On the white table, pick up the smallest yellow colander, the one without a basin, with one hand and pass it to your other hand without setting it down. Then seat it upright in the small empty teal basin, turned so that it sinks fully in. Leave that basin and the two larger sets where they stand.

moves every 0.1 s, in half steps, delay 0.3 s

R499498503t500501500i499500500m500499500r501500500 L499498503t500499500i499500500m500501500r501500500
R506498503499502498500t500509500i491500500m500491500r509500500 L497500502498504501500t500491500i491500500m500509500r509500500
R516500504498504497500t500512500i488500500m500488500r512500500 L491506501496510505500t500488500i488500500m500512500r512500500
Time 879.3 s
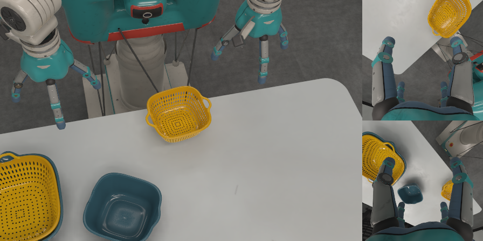C558 R451669371500600499597500524126t500427623i572500623m500572623r428500623e392631410 L544670400500600500403500476126t500573623i573500623m500427623r427500623e591631452

R529504506497504495500t500511500i489500500m500489500r511500500 L488512500492518509500t500489500i489500500m500511500r511500500
R538508506494506494500t500508499i490500499m500490499r510500499 L486518499489524513500t500492500i489500500m500511500r511500500
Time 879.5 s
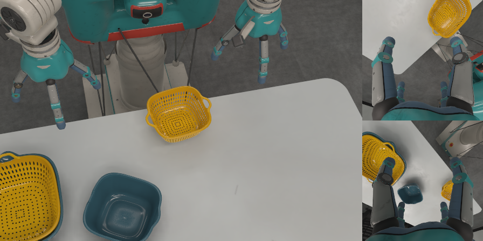C558 R451669371500600499597500524126t500428623i572500623m500572623r428500623e392631410 L544670400500600500403500476126t500572623i572500623m500428623r428500623e591631452

R542510508493508492500t500506500i489500500m500490500r511500500 L483524498489526513500t500494500i489500500m500511500r511500500
R543512507492510491500t500505500i489500500m500489500r511500500 L481528499487528514500t500495500i489500500m500511500r511500500
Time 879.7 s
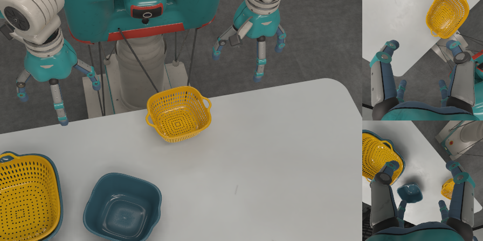C558 R454670371502600498597499522112t500437624i563500624m500563624r437500624e392631409 L542671399498600498402497481112t500563623i563500624m500437624r437500624e591632451

R542514508492510491500t500506500i488500500m500488500r512500500 L481530499488528516500t500495500i489500500m500511500r511500500
R542516508494510490500t500507500i491500500m500490500r509500500e513494499 L484530500488528516500t500494500i496500500m500504500r504500500
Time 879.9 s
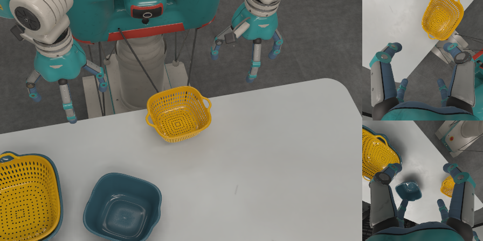C558 R457670371503600497598497521104t500441623i559500624m500559624r441500624e394631409 L541673399494600495401493488105t500559623i559500623m500441623r441500623e594633452

R542518508494508490500t500508500i496500500m500496500r504500500 L486532499487528514500t500492500i496500500m500504500r504500500
R542518508492508491500t500508500i497500500m500497500r503500500 L486534499487528514500t500491500i496500500m500504500r504500500
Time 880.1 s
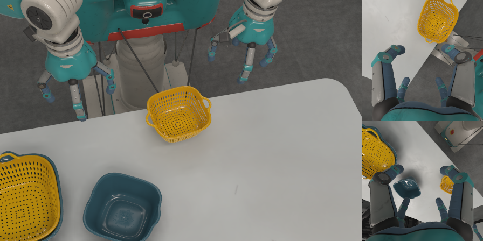C558 R463673372507599493598494516092t500445623i551500623m500551623r449500623e395631408 L538677398486599491401487502092t500555624i551500623m500449623r449500623e596636452

R539520508492510491500t500499500i494500499m500494499r506500499 L486538499489526513500t500499500i492500499m500508499r508500499
R536522507494512490500t500510499i477500495m500477495r523500495 L486542499489526513500t500489499i476500495m500524495r524500495
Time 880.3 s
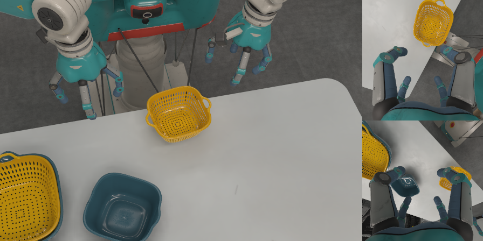C558 R466674373510599491599491514084t500448623i546500623m500546623r454500623e396631408 L537680398481598489402482510086t500553624i547500624m500453624r453500624e599639452

R532522507495510491500t500503500i499500500m500499500r501500500 L487540501489526513500t500498500i499500500m500501500r501500500e519528501
R529522506494506494500t500513498i489500498m500489498r511500498 L490536499491522512500i505500501m500495501r495500501
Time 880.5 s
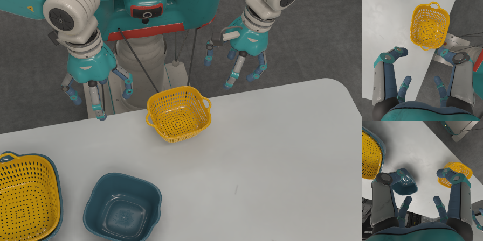C558 R472677373514598487599488510076t500454623i544500623m500544623r456500623e398631408 L535685398474596486405477523078t500546624i545500623m500455623r455500623e602642452

R521516504t500499500i511500502m500511502r489500502 L493532500493514508500
R514512504499502498500 L493528500
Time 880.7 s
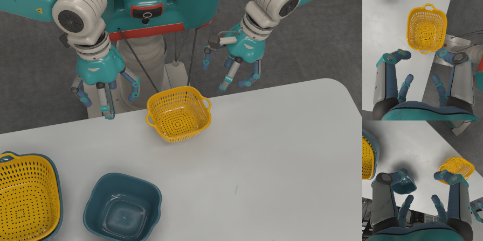C558 R475679374516598485599485507070t500454623i538500622m500538622r462500622e399631407 L534689397469594485408475531070t500546624i538500622m500462622r462500622e604646452

R508504502 L494516501
L497506502
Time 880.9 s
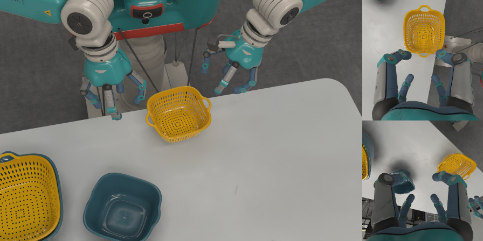C558 R479682374518597482598482505058t500462622i533500622m500533622r467500622e400631407 L532694397463592485413472541069t500543624i540500623m500460623r460500623e606648452

R499496503 L499500503
hold
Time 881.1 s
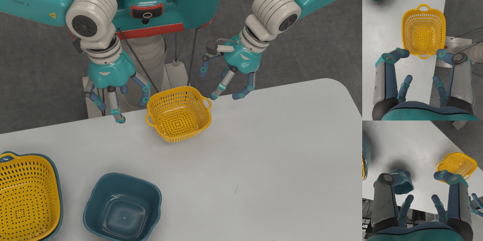C558 R480684374518597482598482504067t500459623i540500623m500540623r460500623e401631406 L532697397462591485414471542073t500544624i543500623m500457623r457500623e607650451

hold
hold
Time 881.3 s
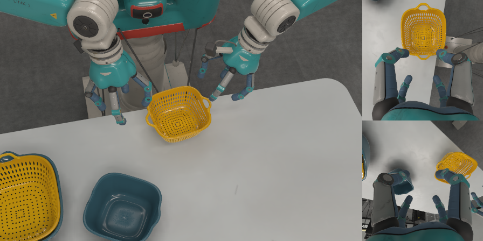C558 R481683374519597482598482504071t500458623i542500623m500542623r458500623e402631406 L531697397462591485414471542073t500544624i543500623m500457623r457500623e607651451

hold
R499494503 L499494503
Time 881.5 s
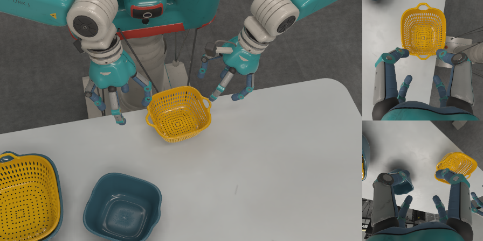C558 R481684374519597482598482504071t500458623i542500623m500542623r458500623e402631406 L531697397462591485414471542073t500544624i543500623m500457623r457500623e607651451

hold
hold
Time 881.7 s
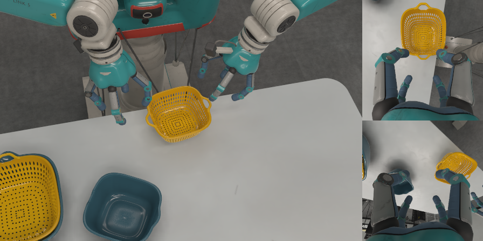C558 R481684374519597482598482504071t500457623i542500623m500542623r458500623e402631406 L531697397462591485414471542073t500544624i543500623m500457623r457500623e607651451

hold
L493514500t500495500i495500500m500505500r505500500
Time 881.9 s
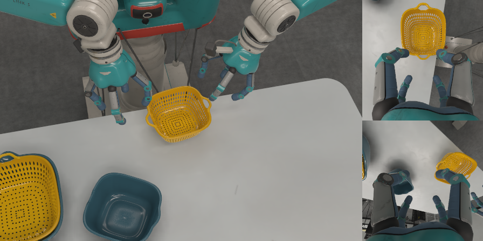C558 R481683374519597482598482504071t500457623i542500623m500542623r458500623e402631406 L531697397462591485414471542073t500544624i543500623m500457623r457500623e607651451

L486534499
L479554496502498499500t500495500i495500500m500505500r505500500
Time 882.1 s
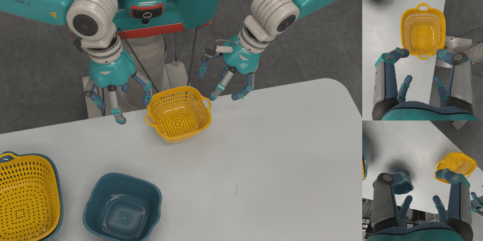C558 R481683375519597482598482504071t500457623i542500623m500542623r458500623e402631406 L531697397462591485414471542073t500544624i543500623m500457623r457500623e607651451

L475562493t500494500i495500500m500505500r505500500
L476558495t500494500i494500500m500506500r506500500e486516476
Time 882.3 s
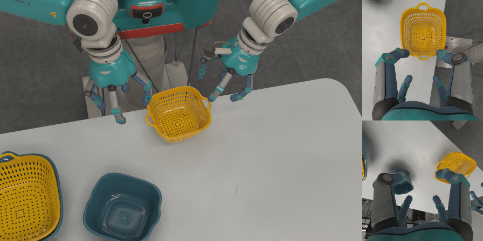C558 R481683375519597482598482504071t500457623i542500623m500542623r458500623e402631406 L530699397462591485414472542070t500542624i541500624m500459624r459500624e606651451

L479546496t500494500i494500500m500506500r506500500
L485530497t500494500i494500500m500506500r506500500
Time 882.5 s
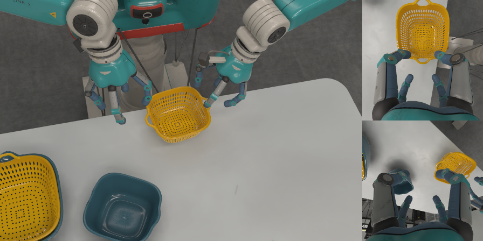C558 R481683375519597482598482504071t500457623i542500623m500542623r458500623e402631406 L528706396463592485413472541064t500539624i539500624m500461624r461500624e605653448

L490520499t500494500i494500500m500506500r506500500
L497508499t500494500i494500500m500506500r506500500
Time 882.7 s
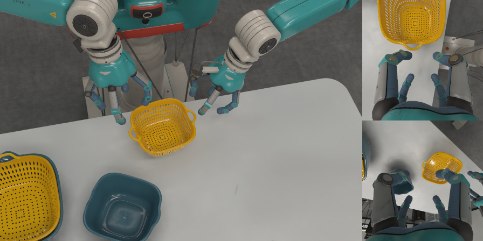C558 R481683374519597482598482504071t500457623i542500623m500542623r458500623e402631406 L526712395463592485413472541057t500535624i535500624m500465624r465500624e604655445

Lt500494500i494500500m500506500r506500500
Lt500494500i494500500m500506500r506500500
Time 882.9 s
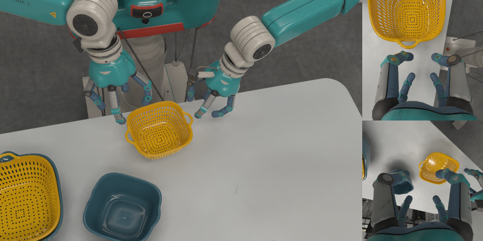C558 R481683374519597482598482504071t500457623i542500623m500542623r458500623e402631406 L524715395463592485413472541050t500531624i532500624m500468624r468500624e603656444

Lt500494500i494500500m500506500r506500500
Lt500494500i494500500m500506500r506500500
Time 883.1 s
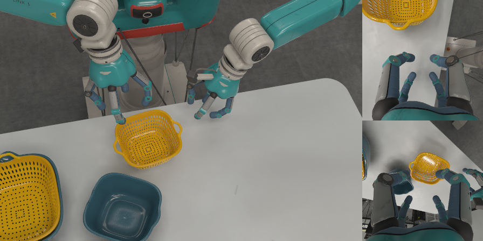C558 R481683374519597482598482504071t500457623i542500623m500542623r458500623e402631406 L524716395463592485413472541045t500529624i530500624m500470624r470500624e602657443

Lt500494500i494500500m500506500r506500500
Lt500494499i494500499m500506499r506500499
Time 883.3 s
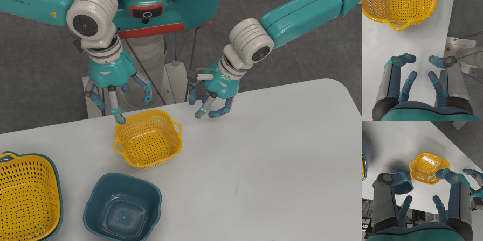C558 R481683375519597482598482504071t500457623i542500623m500542623r458500623e402631406 L524716395463592485413472541038t500525624i526500624m500474624r474500624e602657443

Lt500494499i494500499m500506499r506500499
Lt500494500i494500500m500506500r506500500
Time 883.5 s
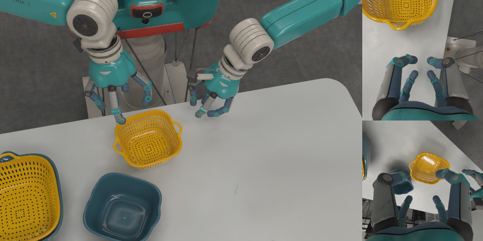C558 R481683375519597482598482504071t500457623i542500623m500542623r458500623e402631406 L524716395463592485413472541029t500520624i522500624m500478624r478500624e602657443

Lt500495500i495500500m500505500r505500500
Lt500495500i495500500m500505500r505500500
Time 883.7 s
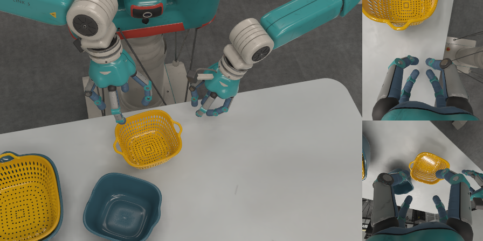C558 R481683374519597482598482504071t500457623i542500623m500542623r458500623e402631406 L524716395463592485413472541024t500518624i520500624m500480624r480500624e602657443

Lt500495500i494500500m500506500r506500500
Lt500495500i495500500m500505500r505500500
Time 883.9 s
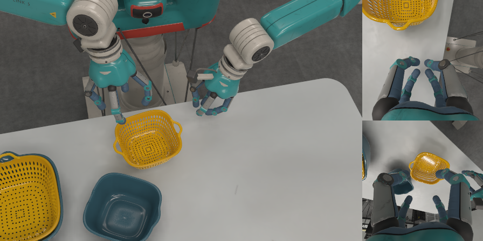C558 R481683374519597482598482504071t500457623i542500623m500542623r458500623e402631406 L524716395463592485413472541016t500513623i516500623m500484623r484500623e602657443

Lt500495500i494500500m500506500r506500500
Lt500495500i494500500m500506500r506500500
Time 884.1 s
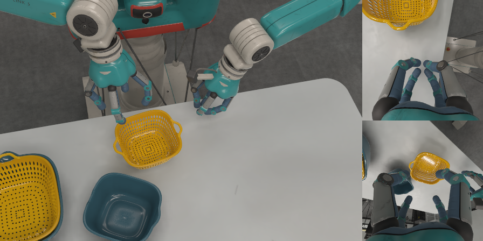C558 R481683374519597482598482504071t500457623i542500623m500542623r458500623e402631406 L524716395463592485413472541010t500510623i513500623m500487623r487500623e602657443

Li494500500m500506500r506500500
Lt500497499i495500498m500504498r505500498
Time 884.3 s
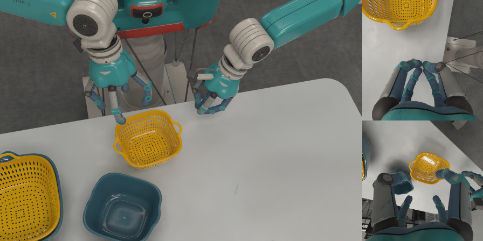C558 R481683374519597482598482504071t500457623i542500623m500542623r458500623e402631406 L524716395463592485413472541004t500508623i510500624m500490624r490500624e602657443

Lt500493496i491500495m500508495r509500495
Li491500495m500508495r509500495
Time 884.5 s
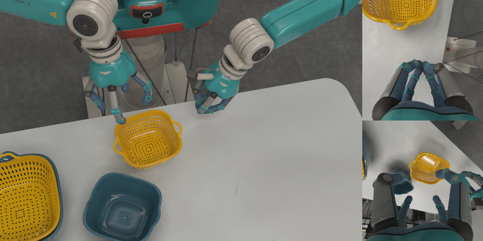C558 R481683374519597482598482504071t500457623i542500623m500542623r458500623e402631406 L524716395463592485413472541001t500506624i509500624m500492624r491500624e602657443

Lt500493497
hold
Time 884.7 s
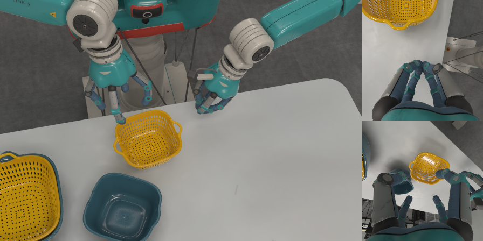C558 R481683374519597482598482504071t500457623i542500623m500542623r458500623e402631406 L524716395463592485413472541000t500506624i508500625m500493624r492500625e602657443

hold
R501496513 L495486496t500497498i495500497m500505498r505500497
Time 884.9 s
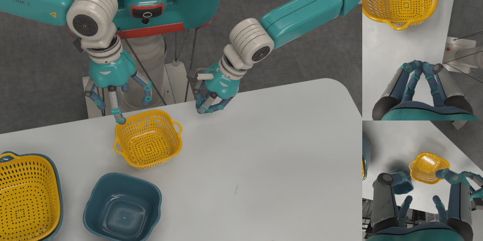C558 R481683374519597482598482504071t500457623i542500623m500542623r458500623e402631406 L524716395463592485413472541000t500505624i508500624m500493624r492500624e602657443

R502496527500498500500 L492474491t500508499i506500499m500494500r494500499
R501496538 L487462485t500520499i518500499m500482500r482500499
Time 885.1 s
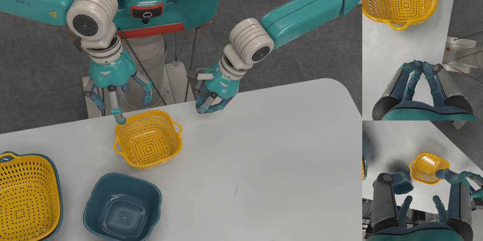C558 R481683374519597482598482504071t500457623i542500623m500542623r458500623e402631406 L524716395463592485413472541000t500505624i508500624m500493624r492500624e602657443

R502498547e493486516 L485454478498498501500t500520499i521500499m500478499r479500499
R502496552500498500500e494484517 L484450477t500517500m500482500
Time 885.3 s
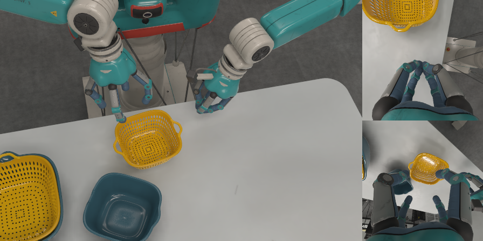C558 R481683376519597482598482504071t500457623i542500623m500542623r458500623e402631406 L524715394463592485413471541000t500506624i508500624m500493624r492500624e602657443

R503496554e495486515 L483452478i509500500r491500500
R502496552500498500500e495488512 L480454472t500504500i504500500r496500500
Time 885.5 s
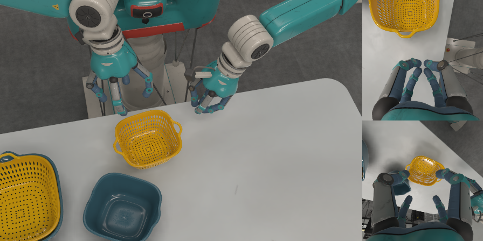C558 R481683380519597482598482505071t500457623i542500623m500542623r458500623e401630407 L522711392463592485413471541018t500517624i516500623m500485623r484500623e601656442

R501498550e495488512 L479458471
R503496545500498500500 L482466473500498500500
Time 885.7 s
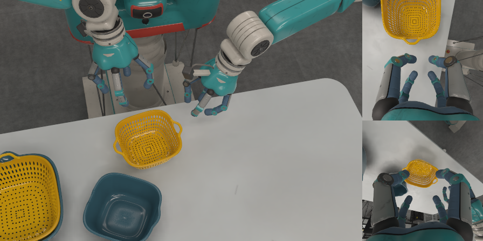C558 R481683386519597482598482506071t500457623i542500623m500542623r458500623e400628409 L521705389462591484413471540039t500527623i527500623m500474623r473500623e599654441

R504496539 L482474476
R503498529 L486484480
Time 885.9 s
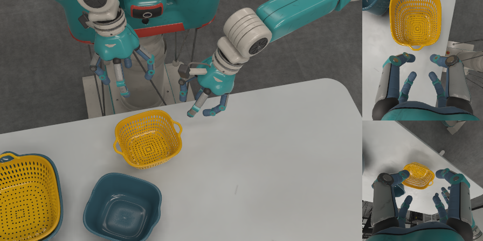C558 R481683391519597482598482506071t500457623i542500623m500542623r458500623e400627411 L518701386462591484413471540044t500529624i529500623m500471623r471500623e595652439

R499498519 L489490485
R499496510 L494494494
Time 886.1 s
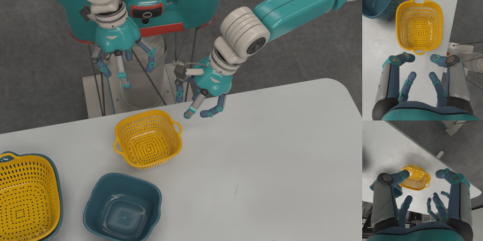C558 R482683396519597482598482507071t500457623i542500623m500542623r458500623e400626412 L517698383463591484413471540044t500529623i529500623m500471623r471500623e592651438

R500496504
hold
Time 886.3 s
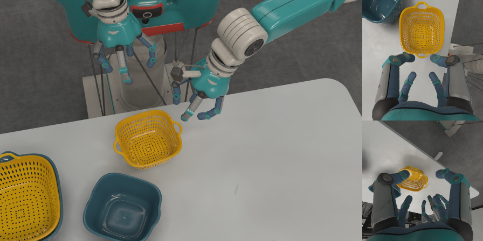C558 R482683398519597482598482507071t500457623i542500623m500542623r458500623e400625412 L515697381463591484413471540044t500529623i529500623m500471623r471500623e590651436

hold
L496510500i499500500r501500500
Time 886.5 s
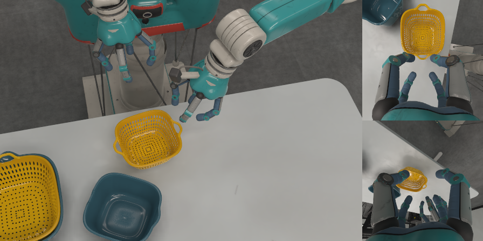C558 R482683399519597483598482507071t500457623i542500623m500542623r458500623e400625413 L515696380463591484413471540044t500529623i529500623m500471623r471500623e589651435

L489526497
L485540495
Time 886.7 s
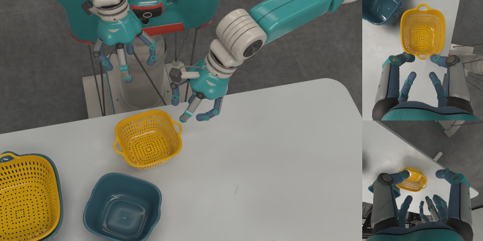C558 R482683399519597483598482507071t500457623i542500623m500542623r458500623e400625413 L515696380462591484413471540044t500529623i529500623m500471623r471500623e589651436

L483548494
L481550495
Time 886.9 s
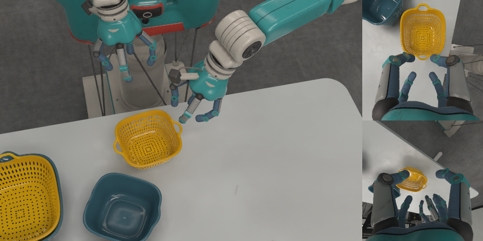C558 R482683399519597483598482507071t500457623i542500623m500542623r458500623e400625413 L514698380463591484413471540044t500529623i529500623m500471623r471500623e589651435

L481550495e485516486
L481542495
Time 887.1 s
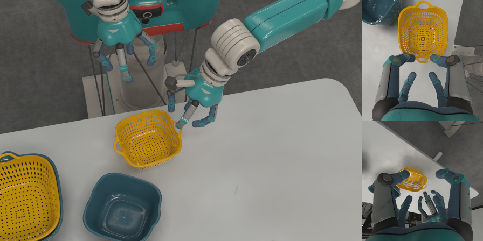C558 R482683399519597483598482507071t500457623i542500623m500542623r458500623e400625413 L512703379462591484413471540045t500529623i529500623m500471623r471500623e588653434

L484532496
L489522497
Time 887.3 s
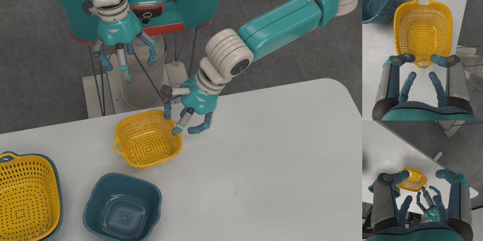C558 R482683399519597483598482507071t500457623i542500623m500542623r458500623e400625413 L511707379463591484413471540045t500529623i528500623m500471623r472500623e587656432

L495514499
hold
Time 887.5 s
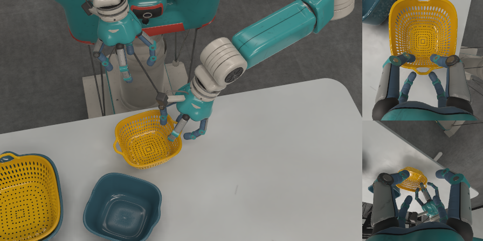C558 R482683399519597483598482507071t500457623i542500623m500542623r458500623e400625413 L509712378463591484413471540045t500529623i528500623m500471623r472500623e585657431

L498500501
hold
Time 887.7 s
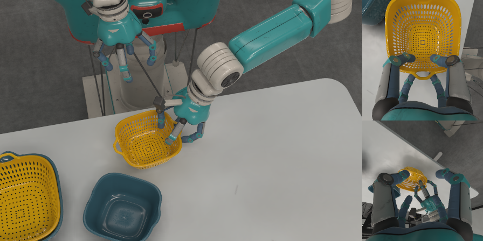C558 R482683399519597483598482507071t500457623i542500623m500542623r458500623e400625413 L507716377463591484413471540045t500529623i528500623m500471623r472500623e584659430

hold
L501496502t500495500i496500500m500505500r504500500
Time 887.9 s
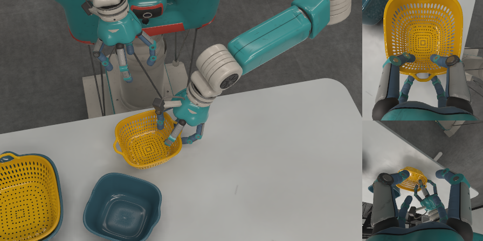C558 R482683399519597483598482507071t500457623i542500623m500542623r458500623e400625413 L507716377463591484413471540045t500529623i528500623m500471623r472500623e584659429

Lt500494500i495500500m500506500r505500500
Li495500500r505500500
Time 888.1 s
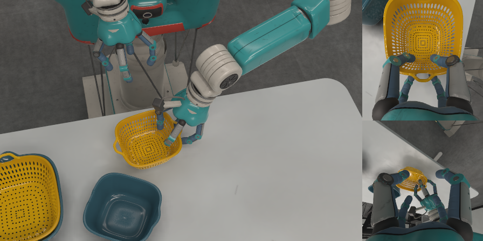C558 R482683399519597483598482507071t500457623i542500623m500542623r458500623e400625413 L507717377463591484413471540045t500529623i528500623m500471623r472500623e583659429

Lt500494500i495500500m500506500r505500500
Lt500494500i495500500m500506500r505500500
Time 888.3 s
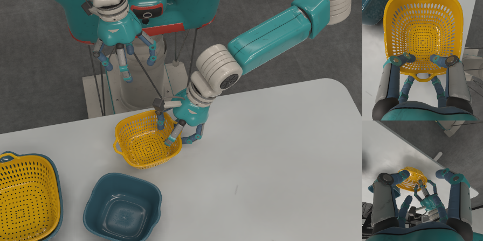C558 R482683399519597483598482507071t500457623i542500623m500542623r458500623e400625413 L507717377463591484413471540041t500527623i527500623m500473623r473500623e583659429

Lt500494500i495500500m500506500r505500500
Lt500494500i495500500m500506500r505500500
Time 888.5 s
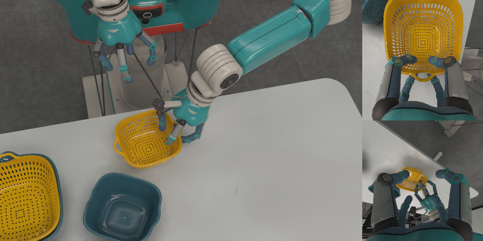C558 R482683399519597483598482507071t500457623i542500623m500542623r458500623e400625413 L507716377463591484413471540034t500524623i524500623m500476623r476500623e584659429

Lt500494500i495500500m500506500r505500500
Lt500494500i495500500m500506500r505500500
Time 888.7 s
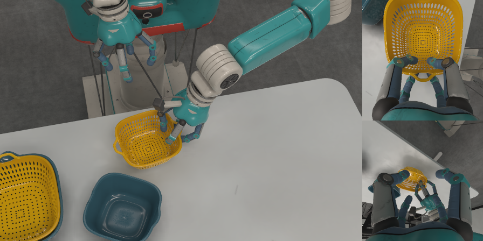C558 R482683399519597483598482507071t500457623i542500623m500542623r458500623e400625413 L507716377463591484413471540026t500520623i521500623m500480624r479500623e584659429

Lt500494500i494500500m500506500r506500500
Lt500494500i494500500m500506500r506500500
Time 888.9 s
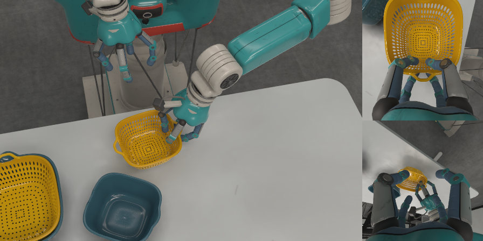C558 R482683399519597483598482507071t500457623i542500623m500542623r458500623e400625413 L507716377463591484413471540022t500517623i519500623m500482624r481500623e584659429

Lt500494500i494500500m500507500r506500500
Lt500494499i494500499m500507499r506500499
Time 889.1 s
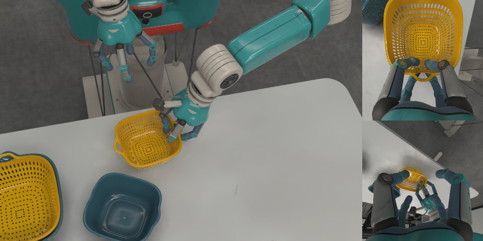C558 R482683399519597483598482507071t500457623i542500623m500542623r458500623e400625413 L507716377463591484413471540013t500513624i516500623m500486624r484500623e584659429

Lt500499500i494500500m500502499r506500500
Lt500497499i498500499m500504498r503500499
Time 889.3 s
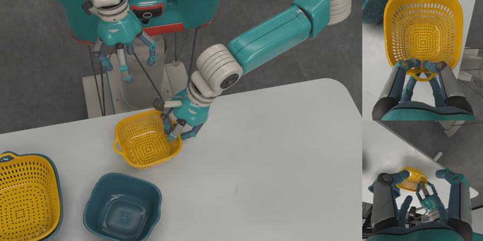C558 R482683399519597483598482507071t500457623i542500623m500542623r458500623e400625413 L507716377463591484413471540008t500510624i513500624m500488624r487500624e584659429

Lt500491494i489500493m500514492r512500493
Lt500484490i480500486m500523485r520500486
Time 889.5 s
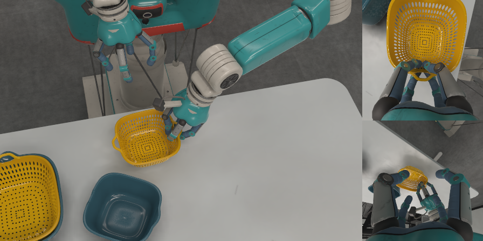C558 R482683399519597483598482507071t500457623i542500623m500542623r458500623e400625413 L507716377463591484413471540003t500508624i510500624m500491625r489500624e584659429

Lt500480487i475500482m500528480r525500481
Li477500483m500526481r524500482
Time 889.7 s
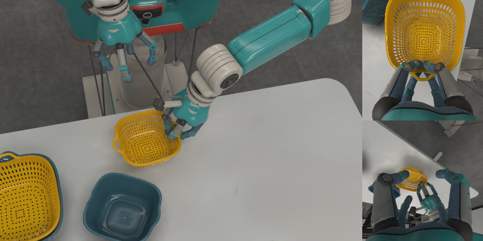C558 R482683399519597483598482507071t500457623i542500623m500542623r458500623e400625413 L507716377463591484413471540004t500508624i510500624m500491624r490500624e584659429

Lt500482488i478500484r523500483
R502498499 L501494502500502500500m500525482
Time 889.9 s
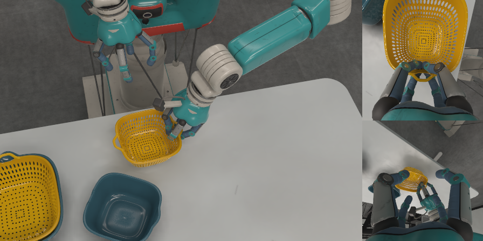C558 R482683399519597483598482507071t500457623i542500623m500542623r458500623e400625413 L507716377463591484413471540000t500506623i508500622m500493623r492500623e584659429

R512498489499496498500 L507474500499506498500
R526498473499494498500 L519452496501510495500
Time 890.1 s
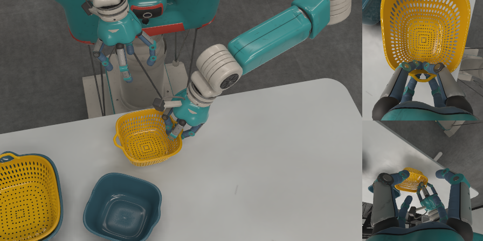C558 R482683399519597483598482507071t500457623i542500623m500542623r458500623e400625413 L507716377463591484413471540000t500506623i507500622m500493623r492500623e584659429

R541500458500492500500e540508482 L544438489503516489500
R549504449500490500500e552512477 L567436485504522486500
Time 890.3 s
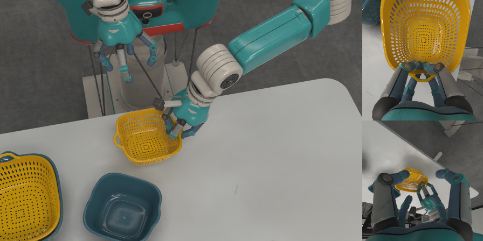C558 R483683398519597483598482507071t500457623i542500623m500542623r458500623e400625412 L508716377463591485413471541000t500506623i507500622m500493623r492500623e584659429

R548506452500492500500e549514477 L575448482503520489500
R541506458500494500500 L569462484502516492500
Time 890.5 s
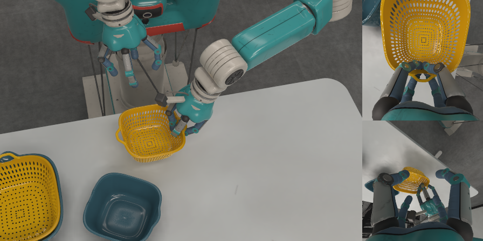C558 R486683395520596483598481510071t500457623i542500623m500542623r458500623e402626411 L510710376464593487414473544000t500506623i507500622m500493623r492500623e584658430

R529504470499496498500 L551476489501510495500
R519502480499496498500 L535484494501506497500
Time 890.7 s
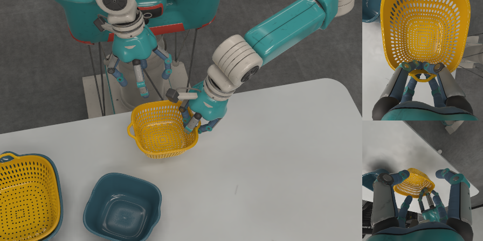C558 R492684389521597484597482514071t500457623i542500623m500542623r458500623e408627409 L519704375468594491417477551000t500506623i507500622m500493623r492500623e585656431

R509500492 L517490497
hold
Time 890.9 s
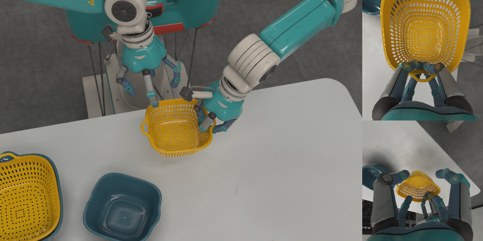C558 R496685385521597485597482515071t500457623i542500623m500542623r458500623e412629406 L526701373470595493419478555000t500506623i507500622m500493623r492500623e586655432

hold
hold
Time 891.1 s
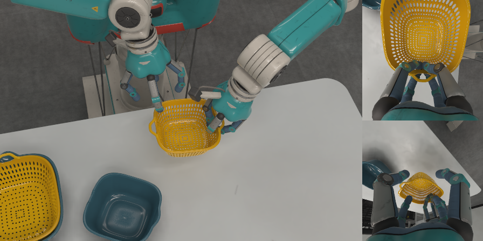C558 R497685383521596485597481517071t500457623i542500623m500542623r458500623e414630405 L529700372471595494420479556000t500506623i507500622m500493623r492500623e587655433

hold
R505506497498500501500t500504500i496500500m500496500r504500500
R510518490498500504500t500505500i495500500m500495500r505500500
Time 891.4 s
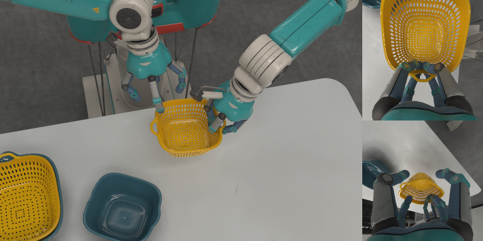C558 R497685383522596485597481517071t500457623i542500623m500542623r458500623e415630405 L529699372471595494420479556000t500506623i507500622m500493623r492500623e587655433

R514528488498500504500t500505500i495500500m500495500r505500500
R514532488498500504500t500505500i495500500m500495500r505500500
R512532489t500505500i495500500m500495500r505500500
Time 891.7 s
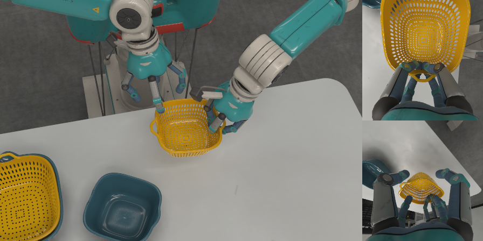C558 R498686382521596484597481517070t500458623i542500623m500542623r458500623e415630404 L529699372471595494420479556000t500506623i507500622m500493623r492500623e587655433

R509526492498500501500t500505500i495500500m500495500r505500500e516506496 Lt500482487i478501485r523501483
R505520497t500505500i495500500m500495500r505500500
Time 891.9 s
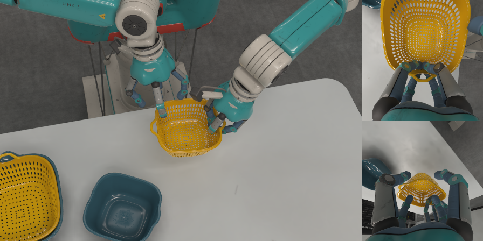C558 R499688381520597484597483517064t500461623i539500623m500539623r461500623e418632403 L529700372471595494420479556000t500506623i507500622m500493623r492500623e587655433

R503512501t500505500i494500500m500494500r506500500
Rt500505500i495500500m500495500r505500500
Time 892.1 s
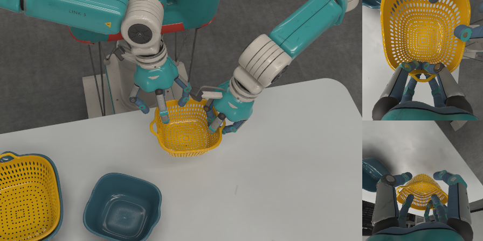C558 R501693379519597483597484517058t500464623i536500623m500536623r464500623e420633402 L529700372471595494420479556000t500506623i507500622m500493623r492500623e587655433

R497500502t500505500i494500500m500494500r506500500 Li479501485r523501483
Rt500505500i494500500m500494500r506500500 Li479501485r523501483
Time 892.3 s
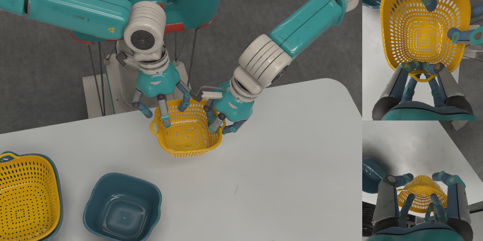C558 R501695379518597483597485517054t500467623i534500623m500534623r466500623e421633402 L529699372471595494420479556000t500506623i507500622m500493623r492500623e587655433

R497496502t500505500i494500500m500494500r506500500 Li479501485r523501483
R498496504t500505500i494500500m500494500r506500500 Li479501485r523501483
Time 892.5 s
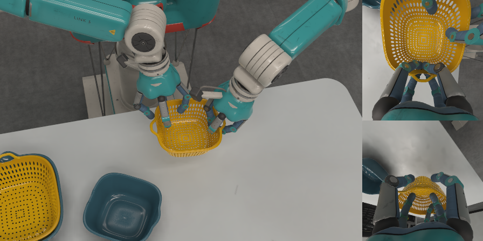C558 R502696379518597483597485517047t500470623i531500623m500531623r469500623e421634402 L529699372471595494420479556000t500506623i507500622m500493623r492500622e587655433

R496496505t500505500i494500500m500494500r506500500 Li479501485r523501483
Rt500505500i494500500m500494500r506500500 Li479501485r523501483
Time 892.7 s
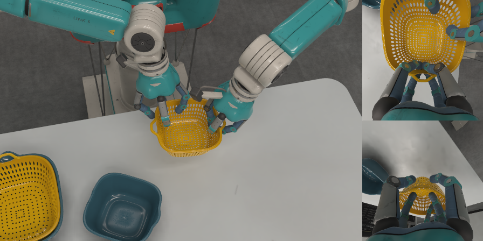C558 R501697379518597483597485517041t500473623i528500623m500528623r472500623e421634402 L529700372471595494420479556000t500506623i507500622m500493623r492500622e587655433

R498496504t500505500i494500500m500494500r506500500 Li479501485r523501483
Rt500505500i494500500m500494500r506500500 Li479502485r523501483
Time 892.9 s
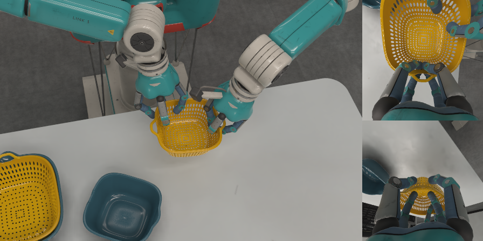C558 R501697379518597483597485517033t500477623i524500623m500524623r476500623e421634402 L529700372471595494420479556000t500506623i507500622m500493623r492500622e587655433

R498498504t500505500i494500500m500494500r506500500 Li479502485r523502483
R498498504t500505500i494500499m500494499r506500499 Li479502485r523502483
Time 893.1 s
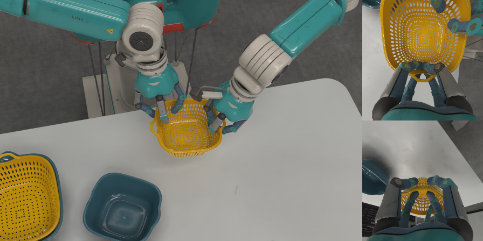C558 R501696379519597483597484517027t500480623i520500624m500520624r480500624e420634402 L529699372471595494420479556000t500506623i507500622m500493623r492500622e587655433

R498496504t500505500i494500499m500494499r506500499 Li479502485r523502483
R498496504t500505500i494500500m500494500r506500500 Li479502485r523502483
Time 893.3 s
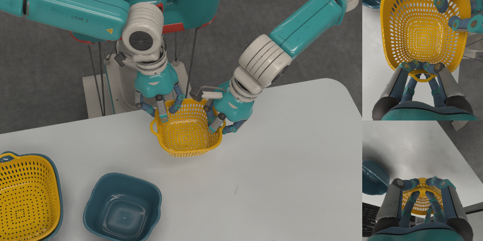C558 R501696379518597483597485517021t500483623i517500624m500517624r483500624e420634402 L529700372471595494420479556000t500506623i507500622m500493623r492500622e587655433

Rt500505500i495500500m500495500r505500500 Li479502485r523502483
Rt500500499m500495500r505500500 Li479502485r523502483
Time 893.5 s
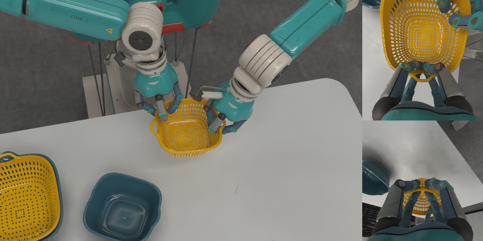C558 R500697379518597483597485517015t500486623i514500624m500514624r486500624e420634402 L529700372471595494420479556000t500506623i507500622m500493623r492500622e587655433

Rt500499499i500500499m500493499r506500499 Li479502485r523502483
Rt500502499i497500498m500495498r503500499 Li479502485r523502483
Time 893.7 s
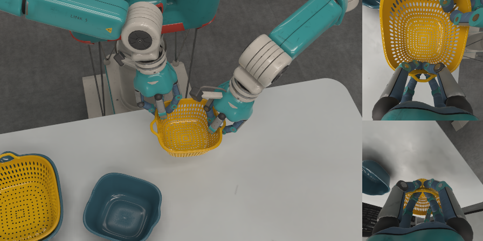C558 R500696380518597483597485517009t500488623i511500623m500511623r489500623e420633402 L529700372471595494420479556000t500506623i507500622m500493623r492500622e587655433

Rt500510496i487500493m500488493r510500494 Li479502485r523502483
Rt500516492i477500486m500480486r519500486 Li479502485r523502483
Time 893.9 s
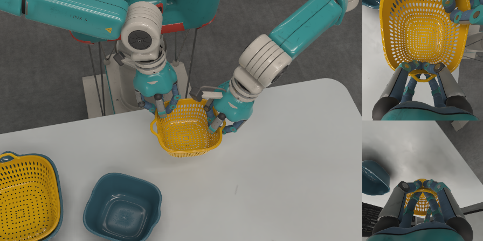C558 R500696380518597483597485517008t500489624i510500624m500510624r491500624e420633402 L529700372471595494420479556000t500506623i507500622m500493623r492500622e587655433

Rt500519489i472500481m500475481r525500481 Li479502485r523502483
Li479502485r523502483
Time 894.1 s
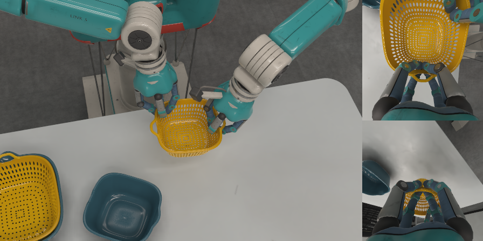C558 R500696380519597483597484517007t500488623i511500624m500508625r493500624e420633402 L529700372471595494420479556000t500506623i507500622m500493623r492500622e587655433

Ri475500482r523500482 Li479502485r523502483
Lt500486491i484502490m500519488r518502488
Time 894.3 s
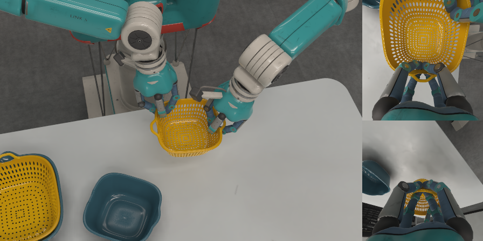C558 R500696380518597483597485517004t500490623i509500623m500508624r493500623e420633402 L529700372471595494420479556000t500506623i507500622m500493623r492500622e587655433

Rm500475481 Lt500495497i494501497m500507496r507501496
Lt500501500i501500500m500499500r499500500
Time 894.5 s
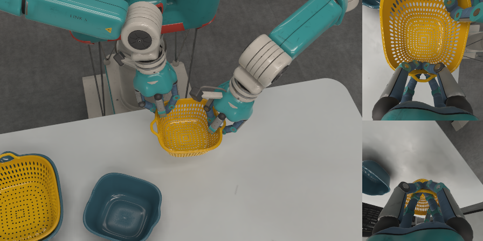C558 R500696380519597482597484517001t500492622i508500623m500507623r494500623e420633402 L529700372471595494420479556000t500506623i507500622m500493623r492500622e587655433

Lt500502500i502500500m500498500r498500500
Lt500503500i503500500m500497500r497500500
Lt500504499i504500499m500497499r497500499
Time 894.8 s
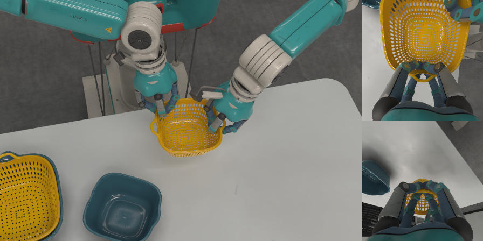C558 R500696380519597482597484517001t500492622i508500623m500507623r494500622e420633402 L529700372471595494420479556000t500506623i507500622m500493623r492500622e587655433

Lt500514500i513500500m500487499r487500500
Lt500519500i519500500m500478498r478500499
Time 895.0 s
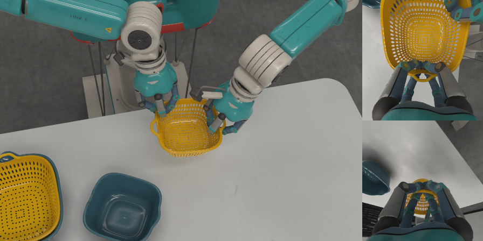C558 R500696380519597482597484517001t500492622i508500623m500507623r494500622e420633402 L529700372471595494420479556004t500508623i510500623m500491624r490500623e587655433

Li515500501m500483500r483500500
Lm500490501r491500501
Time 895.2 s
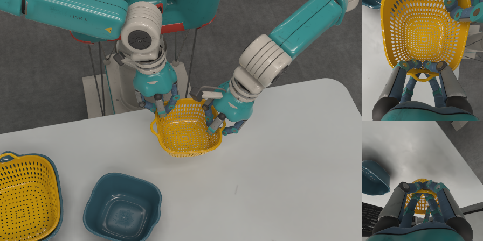C558 R500696380519597482597484517001t500492622i508500623m500507623r494500622e420633402 L529700372471595494420479556009t500511623i512500622m500489623r488500623e587655433

Lm500497501r498500501
Rt500515490i476500483m499475480r523500483
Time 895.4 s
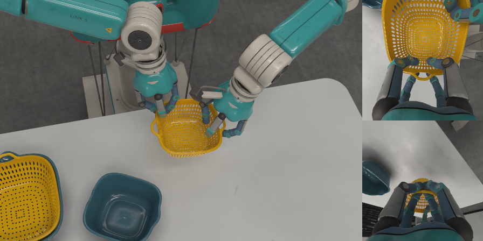C558 R500696380519597483597484517001t500492622i508500623m500507623r494500622e420633402 L529699372471595494420479556033t500523623i522500622m500477622r476500622e587655433

L501494502i501500500r501500500
L509478504
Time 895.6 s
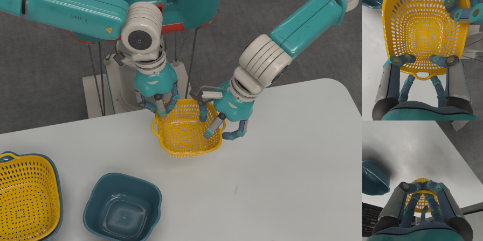C558 R500696380518597483597485517001t500492622i508500623m500507623r494500622e420633402 L529699372471595494420479556044t500529623i528500623m500471623r471500623e587655433

L522460506
L540446509
R497496499500502500500 L558442513
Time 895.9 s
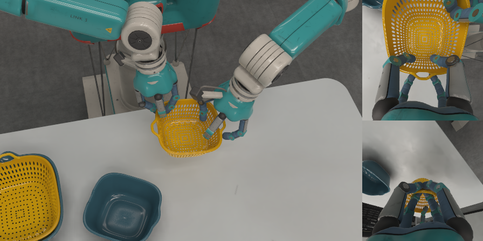C558 R500696380518597483597485517001t500492622i508500623m500507623r494500622e420633402 L529699372471595494420479556044t500529623i528500623m500471623r471500623e587655433

R488490486500506500500m499474479 L564452514
R475484468499512498500 L559468515
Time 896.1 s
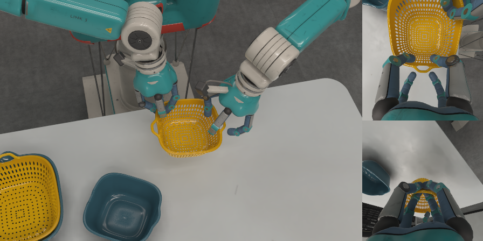C558 R500696380518597483597485517001t500492622i508500623m500507623r494500622e420633402 L532694373471595494420479556044t500529623i528500623m500471623r471500623e588654434

R461480451499518498500 L545482511
R451478438502524499500 L532490507
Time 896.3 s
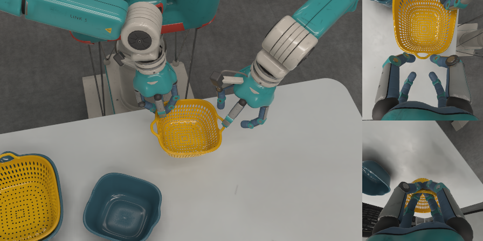C558 R500696380518597483597485517001t500492622i508500623m500507623r494500622e420633402 L537690374471595494420479556044t500529623i528500623m500471623r471500623e591652437

R445480432502524499500e469504499 L516494504
R444482431499524498500e472504500 L505496504
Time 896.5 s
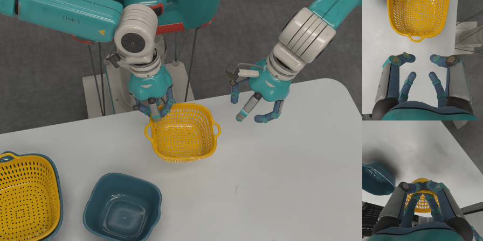C558 R497695376518597482598484513001t500492622i508500623m500506623r494500622e418634402 L544686375470595494420479556044t500529623i528500623m500471623r471500623e594651439

R443486433499524498500t500515491m499474479e476508498
R443492433502526499500m499474479e481512495 Le497494502
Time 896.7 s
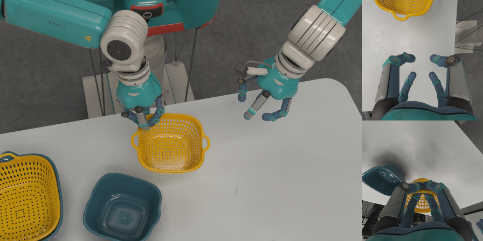C558 R491693368517597481599484502001t500492622i508500623m500506623r494500622e414634401 L548685376470595494420479556044t500529623i528500623m500471623r471500623e596651441

R452496440501524497500m499474479e485510495
R461500451499522498500m499474479 L500496500499500498500
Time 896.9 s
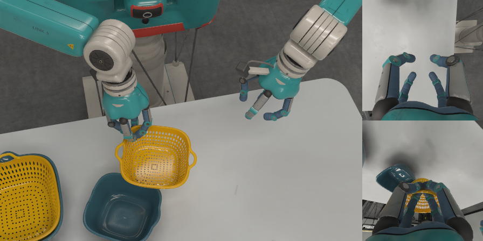C558 R485691360515597479598483493001t500492622i508500623m500506623r494500622e411635401 L548685376471595494420479556044t500529623i528500623m500471623r471500623e597651441

R472502468498516501500m498474479
R482502480500508500500m498474479
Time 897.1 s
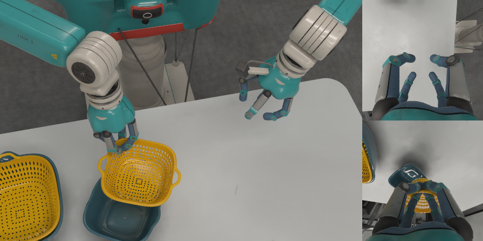C558 R479691353514597479597482484001t500492622i508500623m500506623r494500622e409636401 L548685376471595494420479556044t500529623i528500623m500471623r471500623e596650441

R492500491500504500500i476500484m498474479 L499498503
Rt499515491m498474479
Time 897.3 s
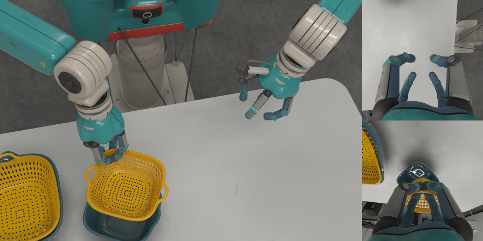C558 R475691348513597477595482477001t500492623i508500623m500506623r494500622e408637400 L548685376471596494420479556044t500529623i528500623m500471623r471500623e596650441

Rt499515491m498473478
Rt499515491m498473478
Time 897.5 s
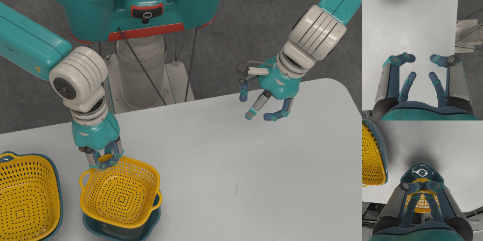C558 R473692346513597477595482474001t500492623i508500623m500506623r494500622e407638400 L548685376471596494420479556044t500529623i528500623m500471623r471500623e596650441

R499498503t499515491m498473478
R499512503500498500500t499515491m498473478r523501484
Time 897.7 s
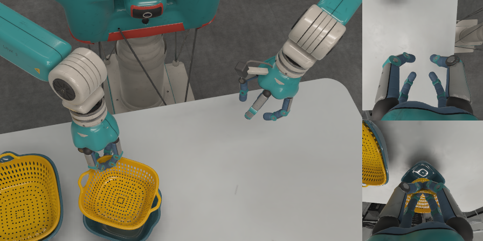C558 R473692346512597477595482474001t500492623i508500623m500506623r494500622e408638400 L548685376471596494420479556044t500529623i528500623m500471623r471500623e596650441

R499528503503498501500t499515491m498473478
R499542503503498501500t499515491m498473478
R501550502503498501500t499515491m498473478
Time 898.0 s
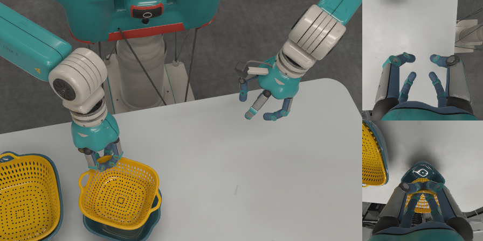C558 R473692346512597477595482474001t500492623i508500623m500506623r494500622e408638400 L548685376471596494420479556044t500529623i528500623m500471623r471500623e596650441

R499548503t499515490m498473477r523501483
R499540503t499515490m498473477r523501483e501510495
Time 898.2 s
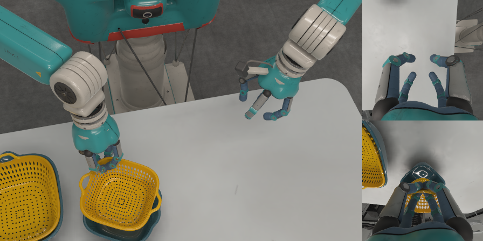C558 R473694346512597478595482475001t500492623i508500623m500506623r494500623e407639399 L548685376471596494420479556044t500529623i528500623m500471623r471500623e596650441

R499526503t499515490m498473477r523501483
R499514503t499514491m498473478r523501484
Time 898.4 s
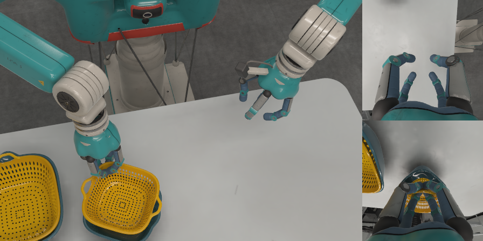C558 R473699346512597479595483475001t500492623i508500623m500506623r494500623e407642398 L548685376471596494420479556044t500529623i528500623m500471623r471500623e596650441

Rt499514491m498473477r523501483
Rt499514491m498473477r523501484
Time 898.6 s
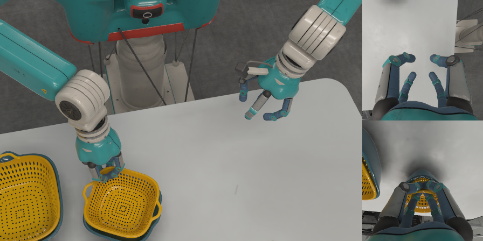C558 R473706346512597480595483475001t500492623i508500623m500506623r494500623e407643397 L548685376471596494420479556044t500529623i528500623m500471623r471500623e596650441

R501496502t499514491m498473477r523501484
Rt499514491m497473477r523501484
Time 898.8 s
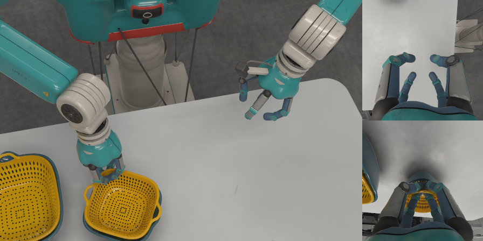C558 R473708346512597480595483475001t500492622i508500623m500506623r494500623e407644397 L548685376471596494420479556044t500529623i528500623m500471623r471500623e596650441

Rt499511494i482500489m498478484r518501489
Rt500504498i493500497m499492496r506500497
R500494500t500499500i501500500m500501500r499500500
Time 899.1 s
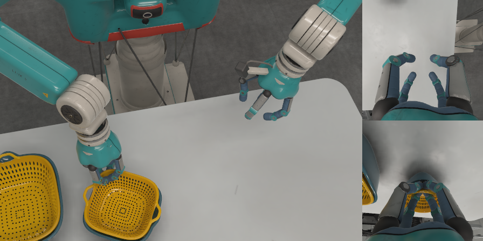C558 R473708346512597480595483475001t500492623i508500623m500506623r494500623e407644396 L548685376471596494420479556044t500529623i528500623m500471623r471500623e596650441

Rt500498500i502500500m500502500r498500500
R500494500t500497499i503500499m500503499r497500499
R501494502t500496499i504500499m500503499r496500499
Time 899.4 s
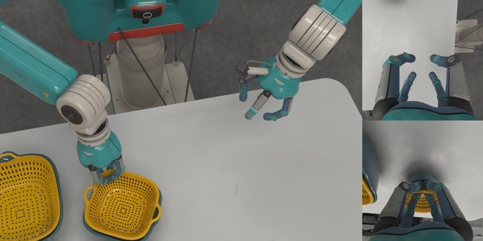C558 R473708346512597480595483475001t500492623i508500623m500507623r493500623e407644396 L548685376471596494420479556044t500529623i528500623m500471623r471500623e596650441

R501492502t500487499i513500499m500514499r486500499
R500494500t500485500i517500499m500519499r480500499
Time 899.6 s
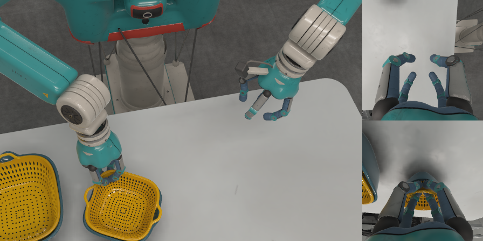C558 R473708346512597480595483475005t500490623i510500624m500509624r492500623e408644396 L548685376471596494420479556044t500529623i528500623m500471623r471500623e596650441

Rt500490500i513500500m500514500r486500500
Rt500496501i506500501m500507501r493500501
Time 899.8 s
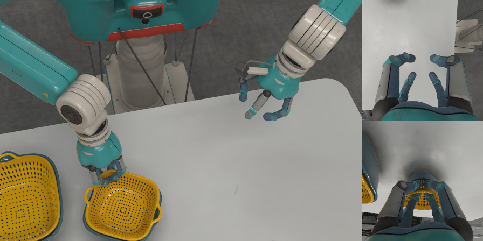C558 R473707346512597480595483475008t500488622i512500623m500510623r490500623e408644396 L548685376471596494420479556044t500529623i528500623m500471623r471500623e596650441

Ri501500501m500501501r499500501
R500496500
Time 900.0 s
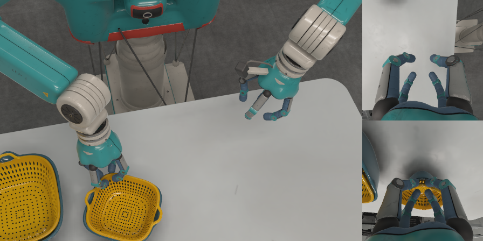C558 R474707346512597480595483475026t500479622i519500622m500518622r482500622e408644396 L548685376471596494420479556044t500529623i528500623m500471623r471500623e596650441

Ri499500500
R501488502
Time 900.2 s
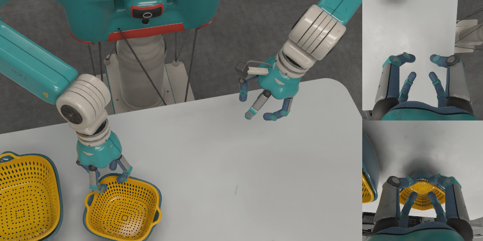C558 R474707346512597480595483475037t500475623i526500623m500526623r474500622e408644396 L548685376471596494420479556044t500529623i528500623m500471623r471500623e596650441

R499478503
R498462504
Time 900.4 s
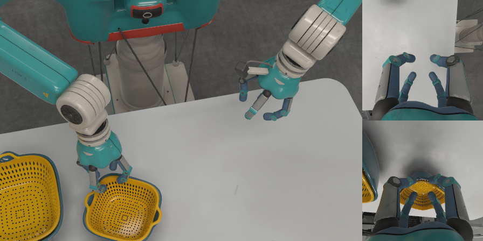C558 R474707345512597480595483475036t500475623i525500623m500525623r475500623e408644396 L548685376471596494420479556044t500529623i528500623m500471623r471500623e596650441

R497446506
R495430512
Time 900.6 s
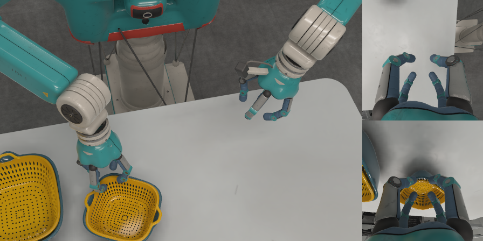C558 R474706346512597480595483475036t500475623i525500623m500525623r475500623e408644396 L548685376471596494420479556044t500529623i528500623m500471623r471500623e596650441

R494424517e494468522
R490432522
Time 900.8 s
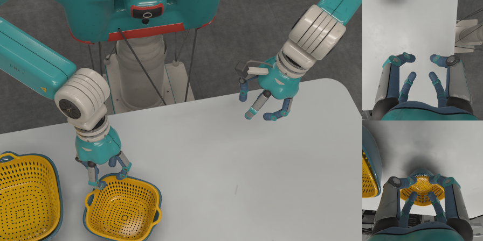C558 R473703346512597480595483475036t500475623i525500623m500525623r475500623e408642397 L548685376471596494420479556044t500529623i528500623m500471623r471500623e596650441

R489444525
R491460521
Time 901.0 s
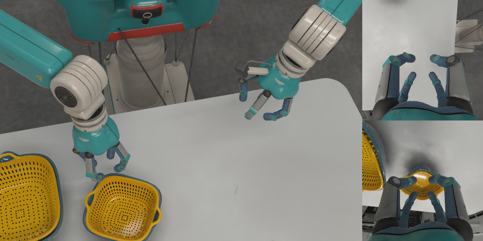C558 R473694347512597480595483475036t500475623i525500623m500525623r475500623e407640399 L548685376471596494420479556044t500529623i528500623m500471623r471500623e596650441

R494474517
R497486511
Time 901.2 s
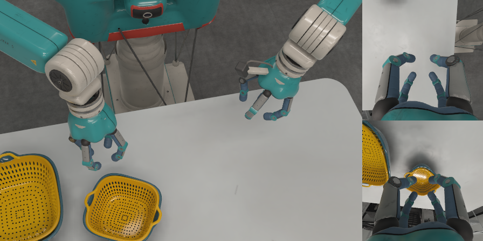C558 R472687350512597480595483475036t500475623i525500623m500525623r475500623e406637401 L548685376471596494420479556044t500529623i528500623m500471623r471500623e596650441

hold
hold
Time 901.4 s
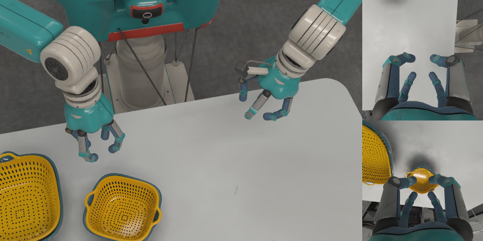C558 R471684351512597480595483475036t500475623i525500623m500525623r475500623e405635403 L548685376471596494420479556044t500529623i528500623m500471623r471500623e596650441

hold
hold
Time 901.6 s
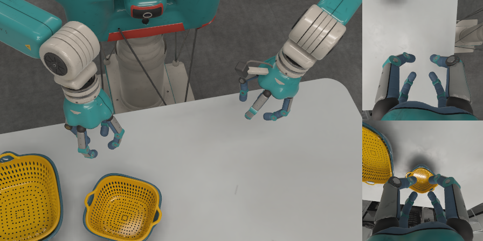C558 R471683352512597480595483475036t500475623i525500623m500525623r475500623e404634403 L548685376471596494420479556044t500529623i528500623m500471623r471500623e596650441

hold
hold
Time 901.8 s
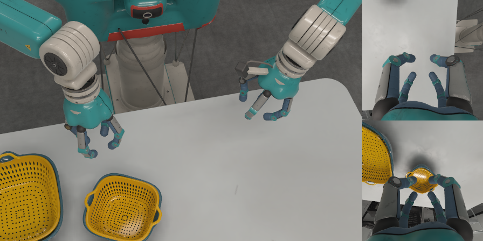C558 R471683352512597480595483475036t500475623i525500623m500525623r475500623e404634403 L548685376471596494420479556044t500529623i528500623m500471623r471500623e596650441

hold
hold
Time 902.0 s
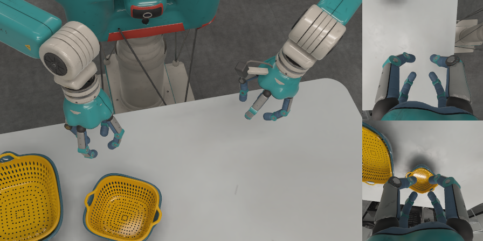C558 R471683352512597480595483475036t500475623i525500623m500525623r475500623e404634403 L548685376471596494420479556044t500529623i528500623m500471623r471500623e596650441

hold
hold
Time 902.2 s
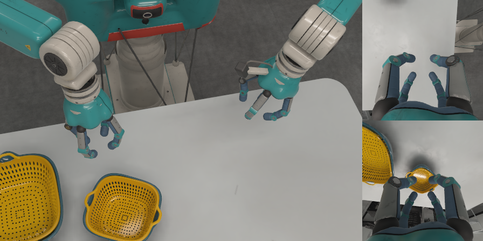C558 R471683352512597480595483475036t500475623i525500623m500525623r475500623e404634403 L548685376471596494420479556044t500529623i528500623m500471623r471500623e596650441

done
